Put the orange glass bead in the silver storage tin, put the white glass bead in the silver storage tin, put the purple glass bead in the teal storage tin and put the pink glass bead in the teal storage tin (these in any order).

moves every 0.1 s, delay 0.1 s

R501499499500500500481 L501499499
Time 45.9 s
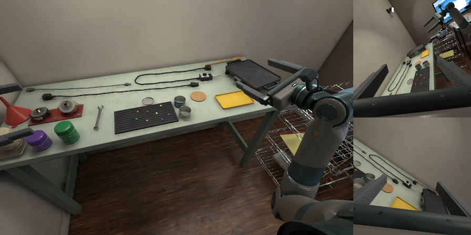C545 R566577383463518591582460541128e590644293 L400572332585507553546541421128e359622233

R493503501499499500500
R482508504497498501468
R467514509495497502500
R455519512493497503486 L500499499
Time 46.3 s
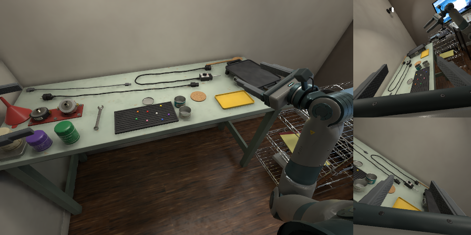C545 R562579384462520590582462543095e588644293 L400572332585507553546541421128e359622233

R447522514491497503500e461504515
R442524514490497503487e457503517
R441524514489498503500e455501517
R440523513488499503487e454500517
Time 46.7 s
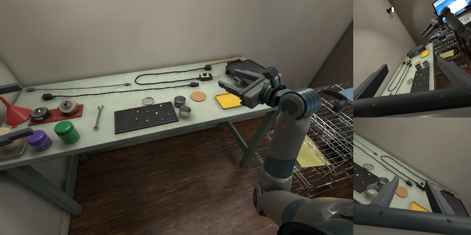C545 R542588390458529586581471550068e573646299 L400572332585507553546540421128e359622233

R440522512488500503500e452498516
R439522510488501503487e450497513
R440522509487502503500e449496510
R440521507487502503486e450495509
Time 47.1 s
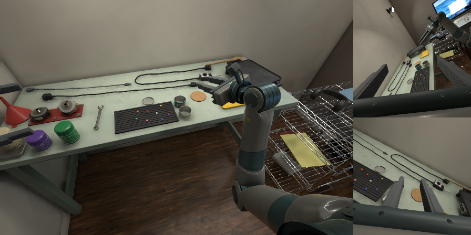C545 R520596395457540581583482553042e556645304 L400572332585507553546541421128e359622233

R442519506488503503500e486491515
R446517504490504502500e533483527
R450517503491504502496e564470541
R452519501491504502500e568456550
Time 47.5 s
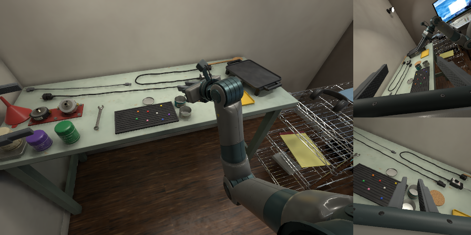C545 R503602397459548578585490551023e554643308 L400573332585507553546540421128e359622233

R451521500490505502500e552447554
R449522499491506502500e532441555
R448523499491506502500e512442552
R449524499493506502500e501440550
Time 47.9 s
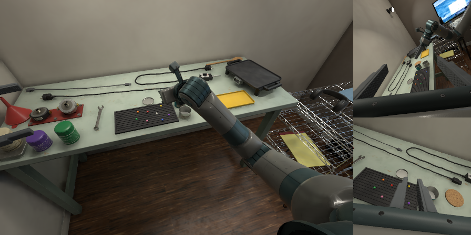C545 R481610397465556575590497544024e572622330 L400573332585507553546541421128e359622233

R451524499496506502500e493437547
R453526499498506501500e485435544
R453529500499506501500e471437539
R454533502499507501500e460445531
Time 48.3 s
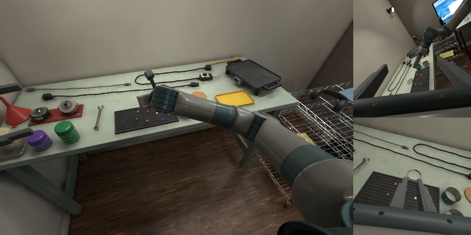C545 R464619397470558576593499537024e566600345 L400572332585507553546541421128e359622233

R460536505499508500500e454456522
R468535507499507500500e457470513
R481529507499506500500e469483506
R491520506e481492502
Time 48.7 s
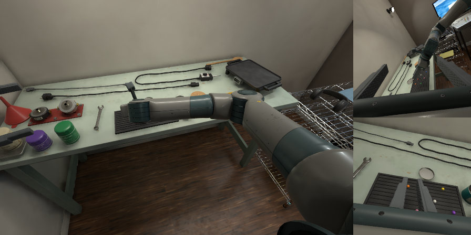C545 R452632400477558578596499528024e552589351 L400572332585507553546540421128e359622233

R497510503e491496501
hold
R501500500
hold
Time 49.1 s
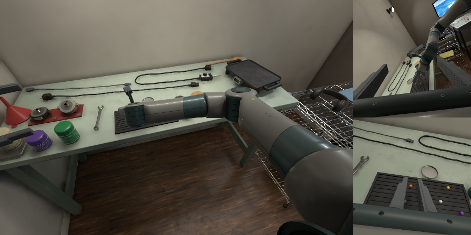C545 R450635401478559578596500527024e550588352 L400572332585507553546541421128e359622233

hold
hold
R501499499
R501499498
R502498498
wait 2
R501499499
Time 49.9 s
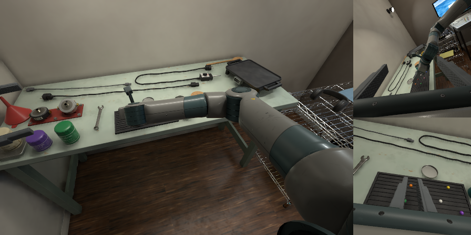C545 R451634401478559578596500527024e550588352 L400572332585507553546541421128e359622233

hold
hold
R500508504e496499500
R498517509e493498500
R497521512e491496501
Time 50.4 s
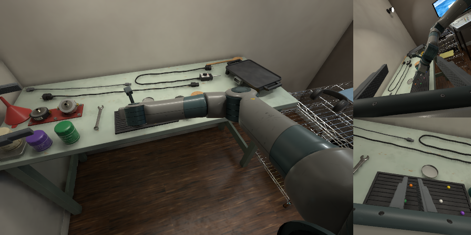C545 R450637402478559578596500527024e549587352 L400573332585507553546541421128e359622233

R497519511500500500493e492498500
R499513507e494499500
R500508504e496500500
Re497500500
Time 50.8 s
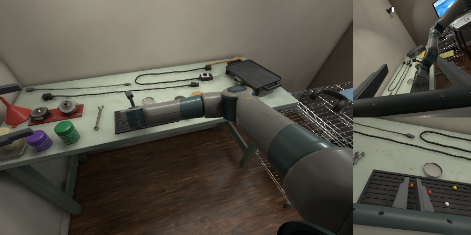C545 R449643405479559578596499527017e547587352 L400573332585507553546541421128e359622233

hold
hold
R501499499500500501483
hold
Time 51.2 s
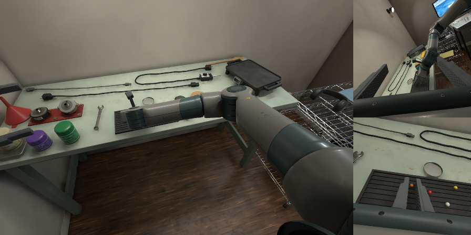C545 R449643405479559578596499527009e547586352 L400572332585507553546541421128e359622233

hold
R501499500500500500500
hold
hold
hold
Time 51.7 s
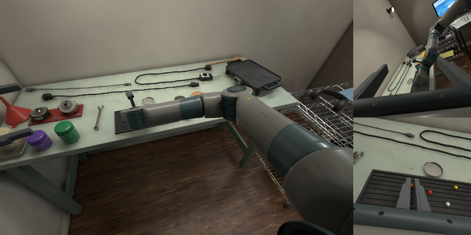C545 R449643405478559578596500527008e547587352 L400572332585507553546541421128e359622233

R502487499498500499500
R506475499495500498500
R519465498489500497500
R534465496483500495500e528463511
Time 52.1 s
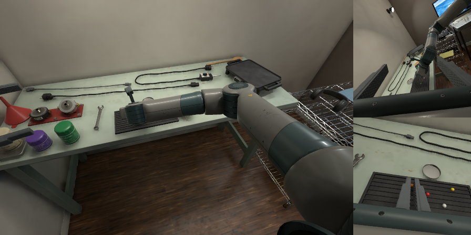C545 R450639405479562576596499527008e548584353 L400573332585507553546540421128e359622233

R546473494479499494500e537464509
R552483493477499494500e539468506
R554493493476500493500
R554498492476500493500
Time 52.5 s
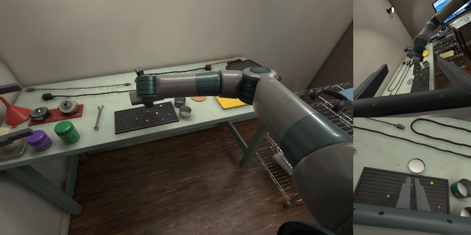C545 R467630403484581556596500528008e563570356 L400573332585507553546541421128e359622233

R554500492476500493500
R554500492476499493500
R555500492476499493500
R556501492476499493500
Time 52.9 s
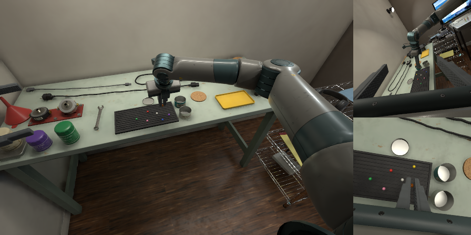C545 R486631401491595531596499529008e573566355 L400573332585507553546541421128e359622233

R558503491478500494500
R557504492480500494500
R547507493485500495500
R533508495490500497500
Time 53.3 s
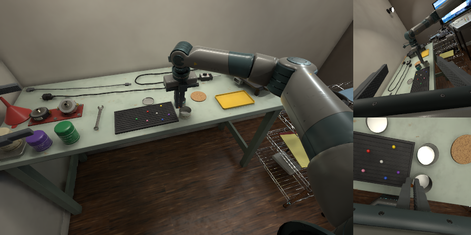C545 R505632398498600507596500529008e582565353 L400573332585507553546541421128e359622233

R517507496
hold
hold
hold
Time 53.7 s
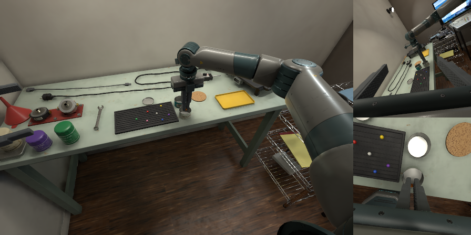C545 R509634398499600503596500529008e583565353 L400573332585507553546541421128e359622233

R502509500
R502519501
R502528501
R501528501
R501523500
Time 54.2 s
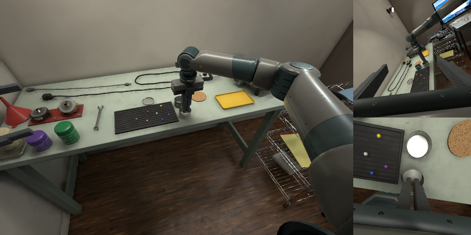C545 R509641398499600502596500529008e583569352 L400573332585507553546541421128e359622233

R501515500500500500514
R501507499500500500505
R501503499
hold
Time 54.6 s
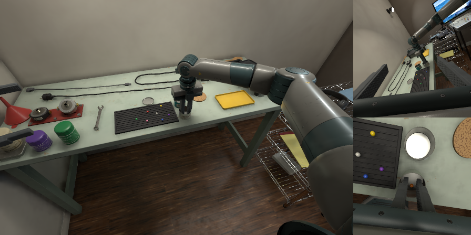C545 R509646398499600502596500529013e582572352 L400573332585507553546541421128e359622233

hold
hold
hold
hold
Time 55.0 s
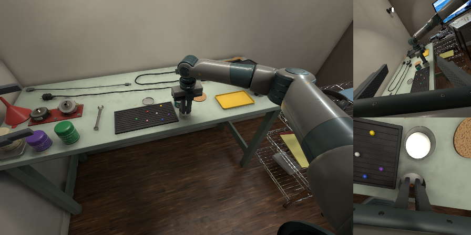C545 R509647398499600502596500529013e582572352 L400573332585507553546541421128e359622233

hold
R501481499
R501463498501500500500
R500446498505500502500e509472502
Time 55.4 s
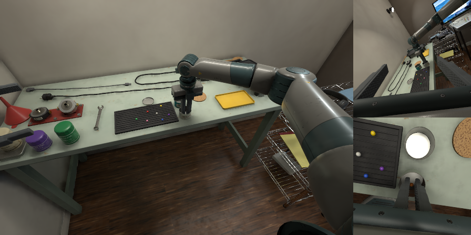C545 R509644398499600503596500529013e583571352 L400573332585507553546540421128e359622232

R497443497510500503500
R485453496516500505500
R472468495520500506511
R463484495522501506500
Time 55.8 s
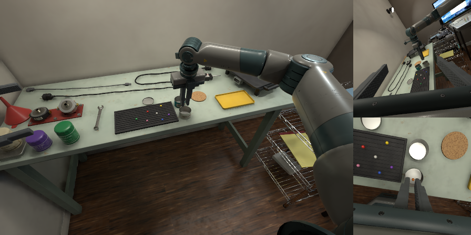C545 R505625397494598520596500529018e587561352 L400572332585507553546541421128e359622233

R461494495523501507500
R461500494523501507500
R462503494523500507500
R461505495523500507500
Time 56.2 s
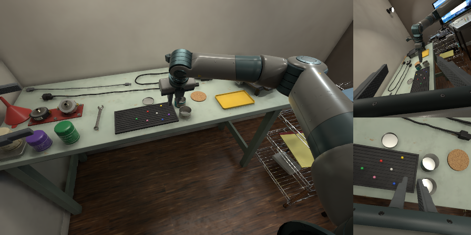C545 R493624396489590543596499527024e585563353 L400572332585507553546541421128e359622233

R461507497523500507500
R463515500523500507500e475529501
R466520504522500507500
R476522506518500506500
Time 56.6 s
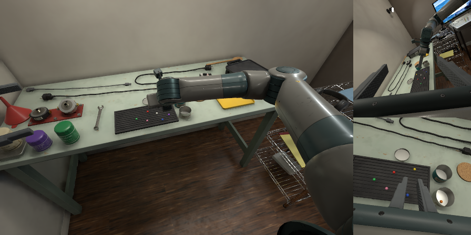C545 R478629396482571568596499527024e575574353 L400572332585507553546541421128e359622233

R487520507514500505500
R496513505
hold
hold
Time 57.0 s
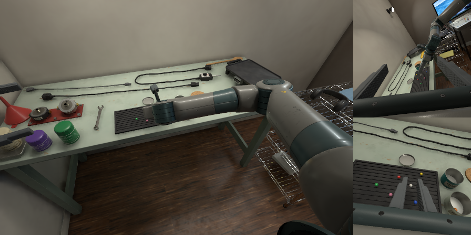C545 R474634398479562575596500527024e573581352 L400572332585507553546541421128e359622233

hold
R500509505
R499518509
R498523511
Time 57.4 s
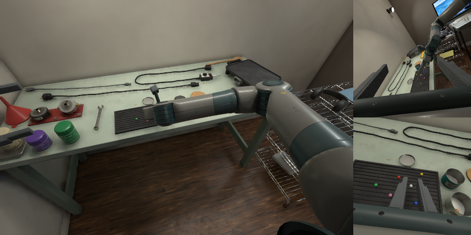C545 R474637400479562576596500527024e572583352 L400572332585507553546541421128e359622233

R498520509500500500493
R499514506e496505499
R500508503
R500503501
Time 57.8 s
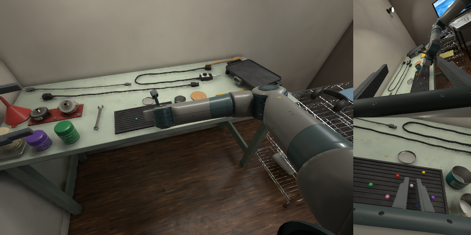C545 R473643402479562576596500527017e571585351 L400572332585507553546541421128e359622233

hold
R501500500
R502500500500500501483
hold
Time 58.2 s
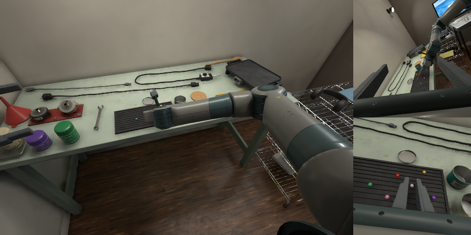C545 R473644403479562576596500527008e571586351 L400572332585507553546541421128e359622233

hold
hold
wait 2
R501487499498500499500
R503476499494500498500
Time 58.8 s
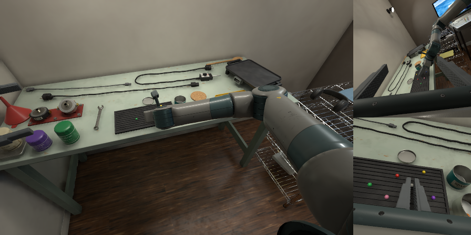C545 R473643403479562575596500527008e571585351 L400572332585507553546541421128e359622233

R511467499488500496500
R520468499482500494500
R529474497479499494500e517460506
R534482496477499494500
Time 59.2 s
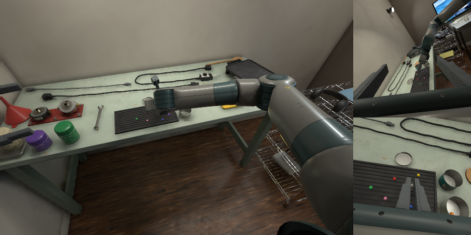C545 R479633403483576563596499527008e575574354 L400572332585507553546541421128e359622233

R536489496477499494500
R537494496477499493500
R538498496477499493500
R539500496477500493500
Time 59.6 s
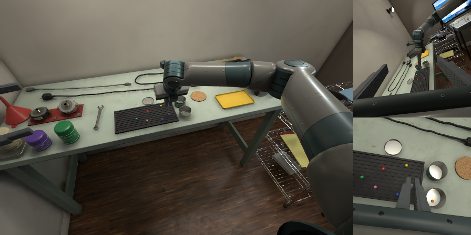C545 R491630401489591540596499528008e581565354 L400572332585507553546541421128e359622233

R541502495478500494500
R542504495479500494500
R537507495483499495500
R527510496488499496500
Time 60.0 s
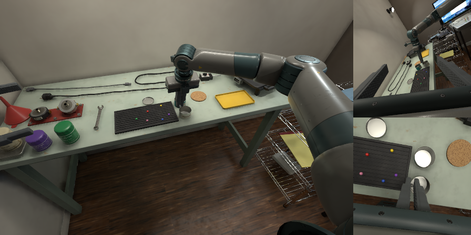C545 R505632400495599516596500529008e585563353 L400572332585507553546541421128e359622233

R516508497494500498500
hold
hold
hold
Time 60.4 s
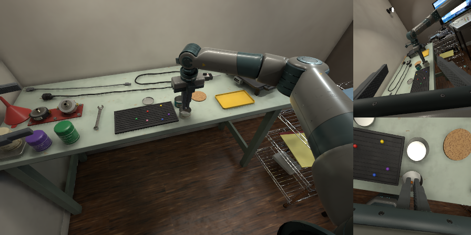C545 R509634399497599510596500529008e586563352 L400572332585507553546541421128e359622233

R501499499500500500500
hold
R500504500
R500513501
R500522502
R500526502
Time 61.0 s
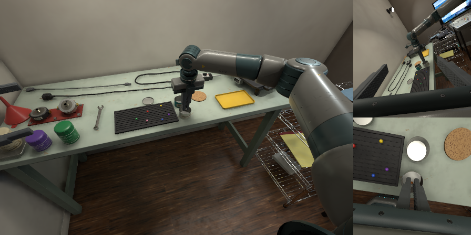C545 R509638400497599510596500529008e585565352 L400572332585507553546541421128e359622233

R500524502
R500517501
R500510500500500500515
R500504500500500500505
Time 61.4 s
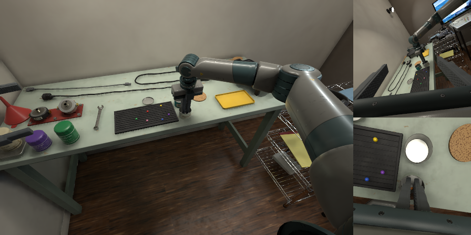C545 R508644401497599510596500529009e584569352 L400572332585507553546541421128e359622233

hold
hold
R501499499
hold
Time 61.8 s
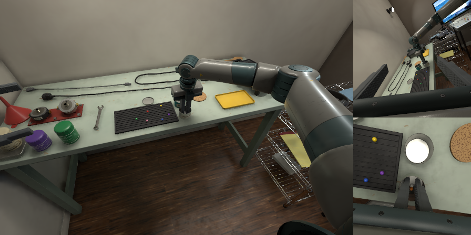C545 R508645401497599510596500529013e584569352 L400572332585507553546541421128e359622233

hold
hold
hold
hold
R501484498
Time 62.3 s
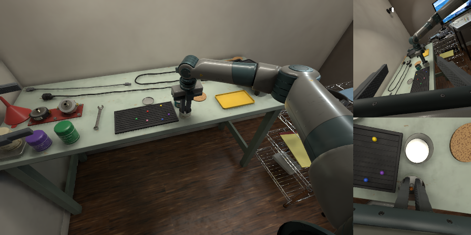C545 R508645401497599510596500529013e584569352 L400572332585507553546541421128e359622233

R502469496501500500500e505481501
R501457495504500501500e510476500
R500457494507500502500
R493464493511500504500
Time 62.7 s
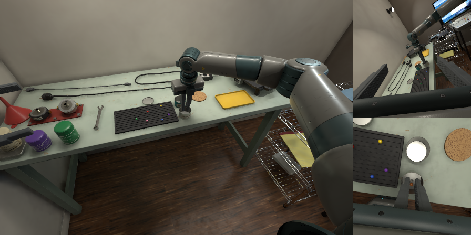C545 R509634399496599514596499529013e587563352 L400572332585507553546541421128e359622233

R486474492516500505500
R481484491519501506500
R479491491520501506500
R478496492520501506500
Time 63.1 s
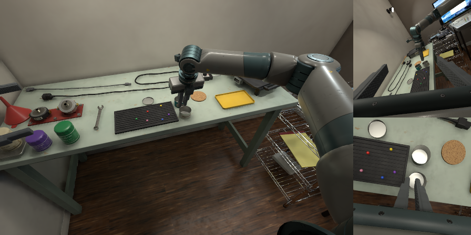C545 R504627397491594532596499528013e591561351 L400572332585507553546541421128e359622233

R478500492520500506511
R478503493520500506500
R479506495520500507500
R480510498521500507500
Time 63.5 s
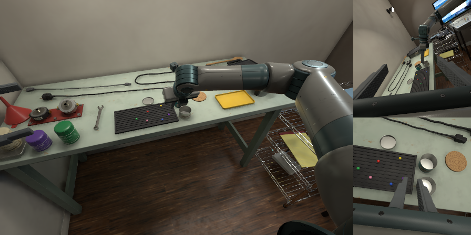C545 R495627395485582556596499527024e590567351 L400572332585507553546541421128e359622233

R483514500520500507500
R487516502518500506500e492529496
R492515503514500504500e494524496
R496510503509500503500e496515497
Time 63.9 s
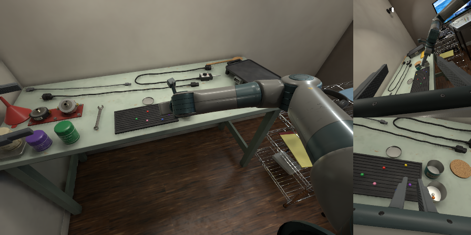C545 R490633396480566572596500527024e588577349 L400572332585507553546541421128e359622233

hold
R501501500
hold
hold
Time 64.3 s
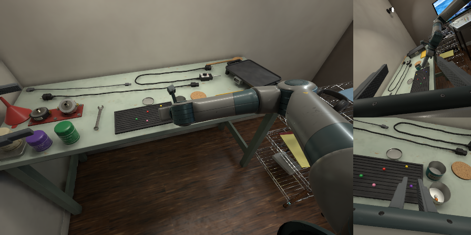C545 R489635396479563574596500527024e587579349 L400573332585507553546541421128e359622233

hold
R500509504
R499518508
R498522510
R498520509500500500493
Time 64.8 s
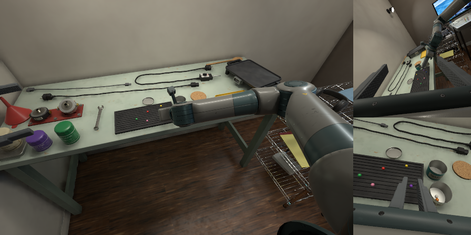C545 R489637398479564574596500527024e587581349 L400573332585507553546541421128e359622233

R499513506
R500508503
R500503501
hold
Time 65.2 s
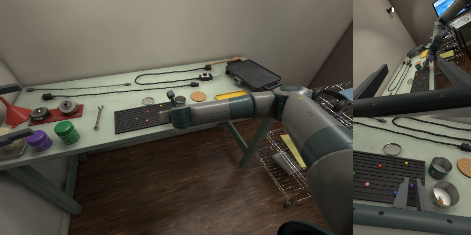C545 R488643400479564574596500527017e586584348 L400573332585507553546541421128e359622233

hold
R501499499501500500483
hold
hold
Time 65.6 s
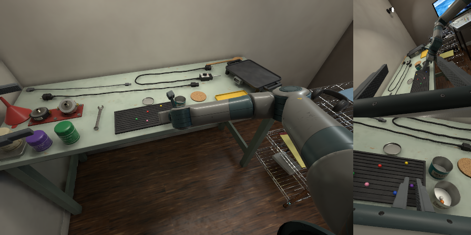C545 R488644400479563575596500527009e586584348 L400573332585507553546541421128e359622233

hold
hold
hold
R501489500496500499500e498486505
R502478501491500497500
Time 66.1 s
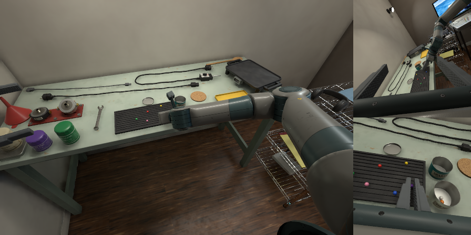C545 R488644400479563575596500527008e586584348 L400573332585507553546541421128e359622233

R504470504485500496500
R507471507480500494500
R510476511478500494500
R512481514477500494500
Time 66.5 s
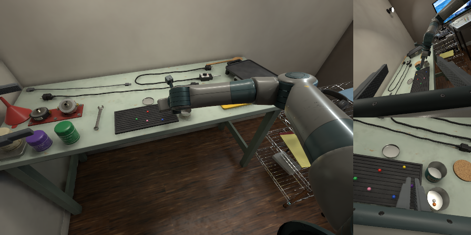C545 R490634403484579560596499527008e585571352 L400573332585507553546541421128e359622233

R514488516477499494500
R515492517477499494500
R517496518477499493500
R518498519478500493500
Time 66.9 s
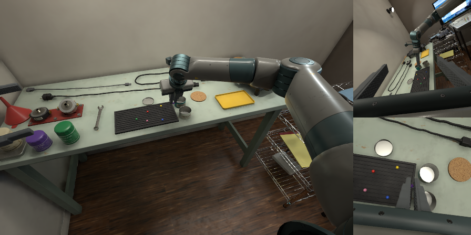C545 R495631409490593535596499528008e581563354 L400573332585507553546541421128e359622233

R519501520478500493500
R519504521479500494500
R517507518482499495500
R513510514486499496500
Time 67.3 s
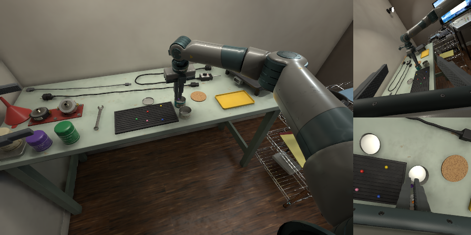C545 R501632416497600510596500529008e570561356 L400573332585507553546541421128e359622233

R509508508
R505504503497500499500
hold
hold
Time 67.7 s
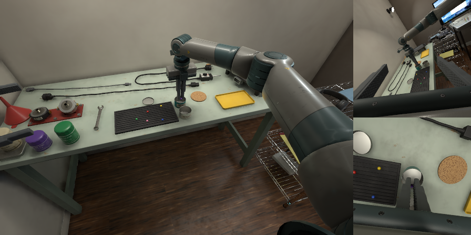C545 R503635419499600503596500529008e565562357 L400573332585507553546541421128e359622232

hold
hold
R501509499
R501518498
R501526498
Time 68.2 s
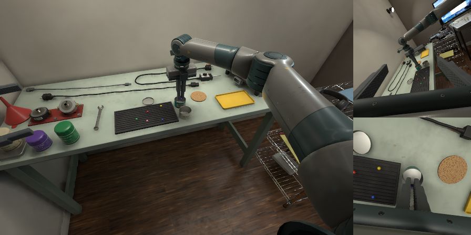C545 R504636419499600502596500529008e565563357 L400573332585507553546541421128e359622233

R501527499
R501523500
R501515500500500500515
R501508499500500500505
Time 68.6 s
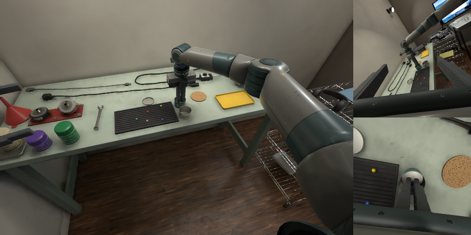C545 R503645419499600502596500529008e563568356 L400573332585507553546541421128e359622232

hold
hold
hold
hold
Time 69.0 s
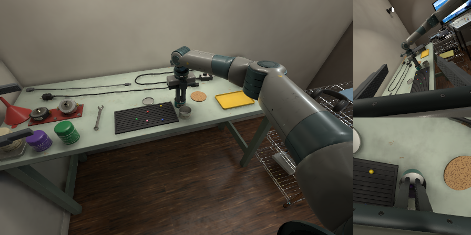C545 R503647419499600502596500529013e563568356 L400573332585507553546541421128e359622233

hold
hold
hold
R501483499
R501466498501500500500
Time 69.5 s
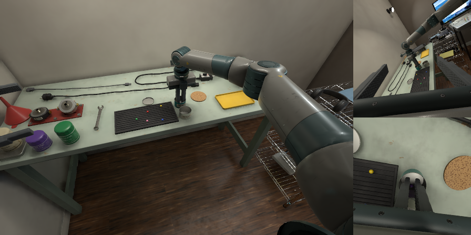C545 R504646418499600502596500529013e563568356 L400573332585507553546541421128e359622232

R500449497504500501500
R497445494507500502500
R487453484512501504500
R475467473516501505511
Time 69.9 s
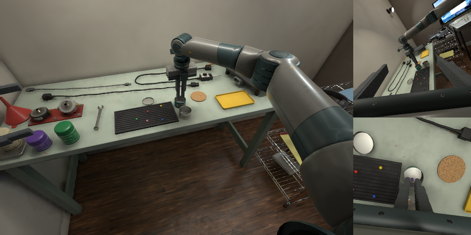C545 R502628417497599510596499529013e570559356 L400573332585507553546541421128e359622233

R466483465519500506500e520494497
R463492463520500506500e512498498
R463498463520500507500
R465501464520500507500
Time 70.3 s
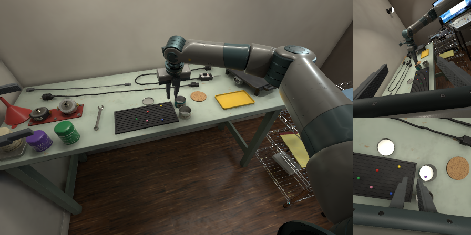C545 R490624405491594534596499528024e576557355 L400572332585507553546541421128e359622233

R465501465521500507500
R465502464521500507500
R463503464521500507500
R462506465520500507500
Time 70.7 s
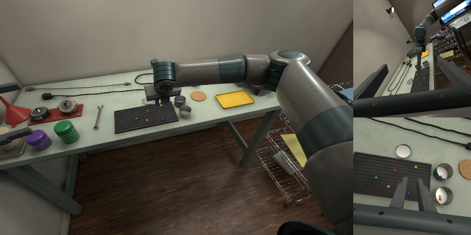C545 R477624393485581557596499528024e572562356 L400572332585507553546541421128e359622233

R463514471519501506500
R467521478517501506500e463532498
R477522489513500504500
R487519498509500503500
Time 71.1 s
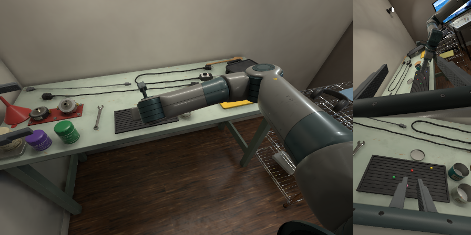C545 R465631385480566572596500527024e560573356 L400572332585507553546541421128e359622233

R496512502505500502500
hold
R501501500
hold
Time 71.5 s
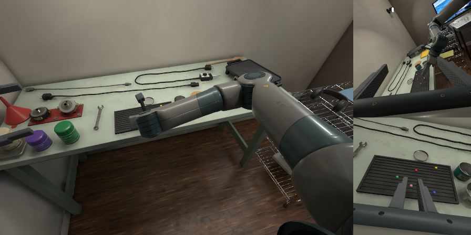C545 R464634386479563575596500527024e559576355 L400572332585507553546541421128e359622233

hold
R500509504
R499518508
R498522510
R498519509501500500493
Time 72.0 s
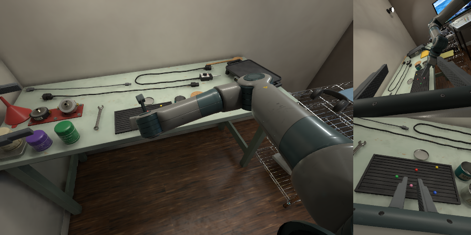C545 R464637387479563575596500526024e559578355 L400572332585507553546541421128e359622233

R499513506
R500508503
hold
hold
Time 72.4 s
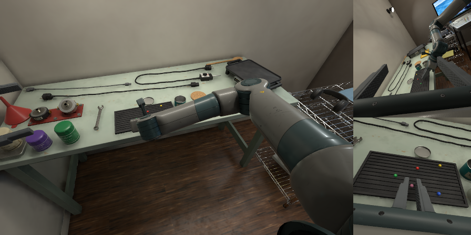C545 R463643390480562575596500526017e558581354 L400572332585507553546541421128e359622233

hold
R501500499500500500483
hold
hold
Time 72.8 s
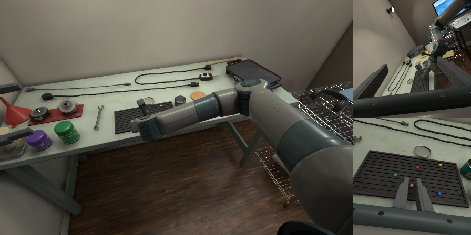C545 R463643390479562575596500526009e558582354 L400572332585507553546541421128e359622233

hold
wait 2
R502488500498500500500e501488503
R504478502495499499500
R511468508491499497500
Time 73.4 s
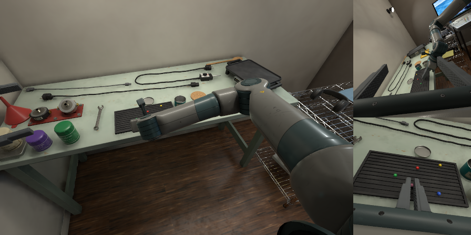C545 R463642390480563575596500526008e558581354 L400573332585507553546541421128e359622233

R520467515486500496500
R530472522482500495500
R536481526480500494500
R538489527479499494500
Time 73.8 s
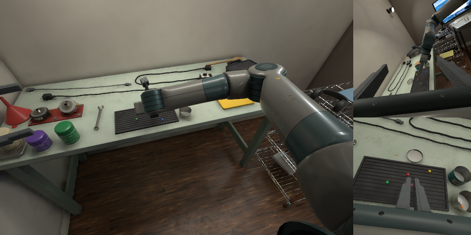C545 R472632397484578560596499527008e567567356 L400573332585507553546541421128e359622233

R538494527479499494500e520477500
R537497527480500495500e513482500
R537499527480500495500e507487500
R539500527480500494500e502490500
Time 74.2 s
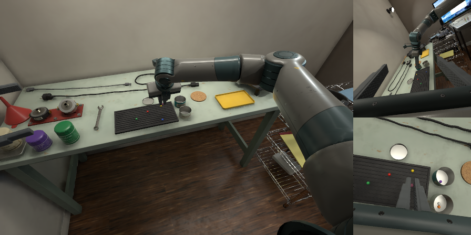C545 R484631406489591539596499528008e573560356 L400572332585507553546541421128e359622233

R541500528480500494500
R540502527481500495500
R537504526484500496500
R530508520488499497500
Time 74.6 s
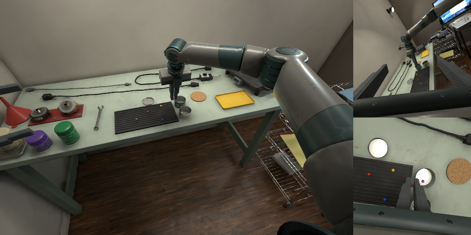C545 R496632415495598519596500528008e572558356 L400573332585507553546541421128e359622233

R521509513493499498500
R511507506
hold
R502500500
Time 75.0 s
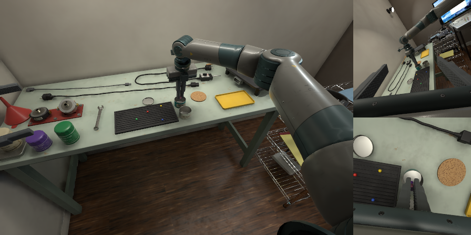C545 R503635420497599510596500529008e569560356 L400573332585507553546541421128e359622232

hold
hold
R501508501
R501517501
R501525502
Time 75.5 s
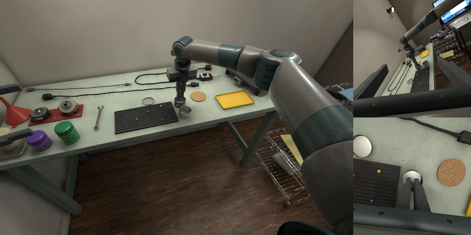C545 R503636420497599510596500529008e569560356 L400573332585507553546541421128e359622233

R500526502
R500521501
R500514500500500500514
R501507499500500500505
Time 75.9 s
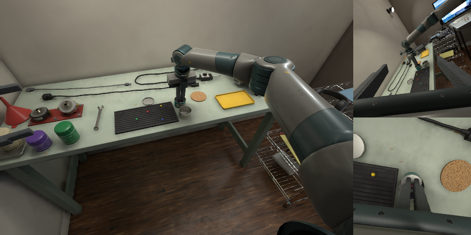C545 R503645421497599510596500529020e567565356 L400573332585507553546541421128e359622232

R501502500
hold
hold
hold
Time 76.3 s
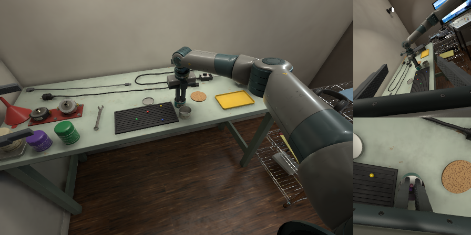C545 R503646421497599510596500529013e566566356 L400573332585507553546541421128e359622233

hold
hold
hold
R502482497
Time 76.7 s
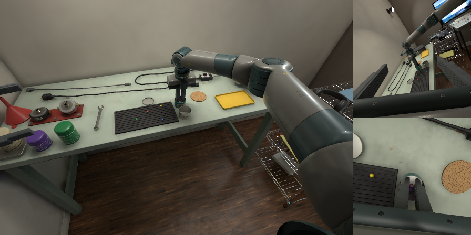C545 R503646421497599510596500529013e566566356 L400573332585507553546541421128e359622232

R502465495501500500500
R502451494505500502500
R502450492510500503540
R504455491516500505540
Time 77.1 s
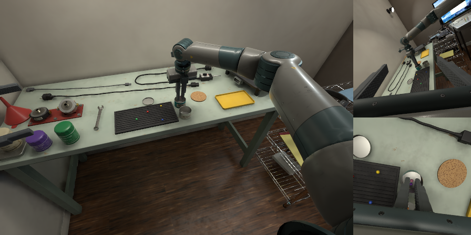C545 R503632420495599515596500529021e573559356 L400573332585507553546541421128e359622232

R505462488519500506540
R506469485521500507540
R506471483522500507540
R506473480522500507538
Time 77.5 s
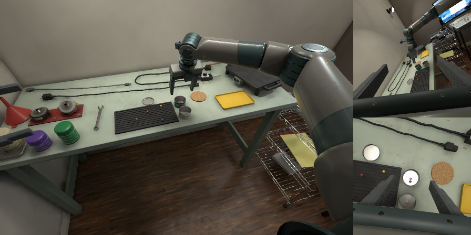C545 R505622416490593536596499529101e585555353 L400573332585507553546541421128e359622233

R506474478521500507500
R506477478518500506500e531500487
R505480481514500505500e523498490
R504487488508500503500e513500494
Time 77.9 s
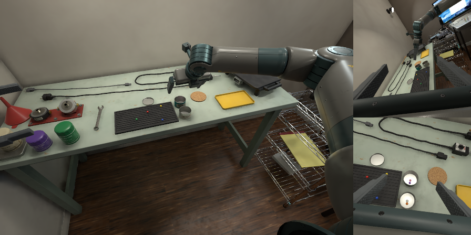C545 R507612408483579559596500528128e601555347 L400573332585507553546541421128e359622233

R502494494e504501498
hold
hold
hold
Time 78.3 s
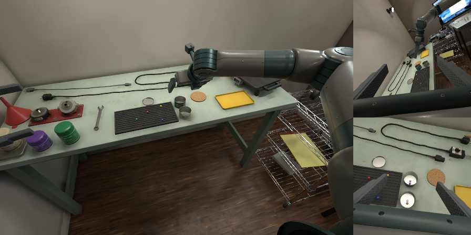C545 R507611407482577561596500528128e602555346 L400573332585507553546541421128e359622233

hold
hold
hold
hold
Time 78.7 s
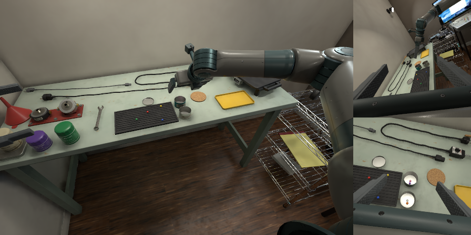C545 R507611407482577561596500528128e602555346 L400573332585507553546541421128e359622233

hold
hold
hold
hold
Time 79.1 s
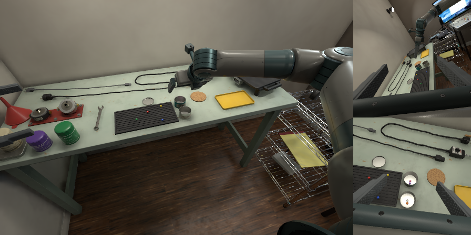C545 R507611407482577561596500528128e602555346 L400573332585507553546541421128e359622233

done
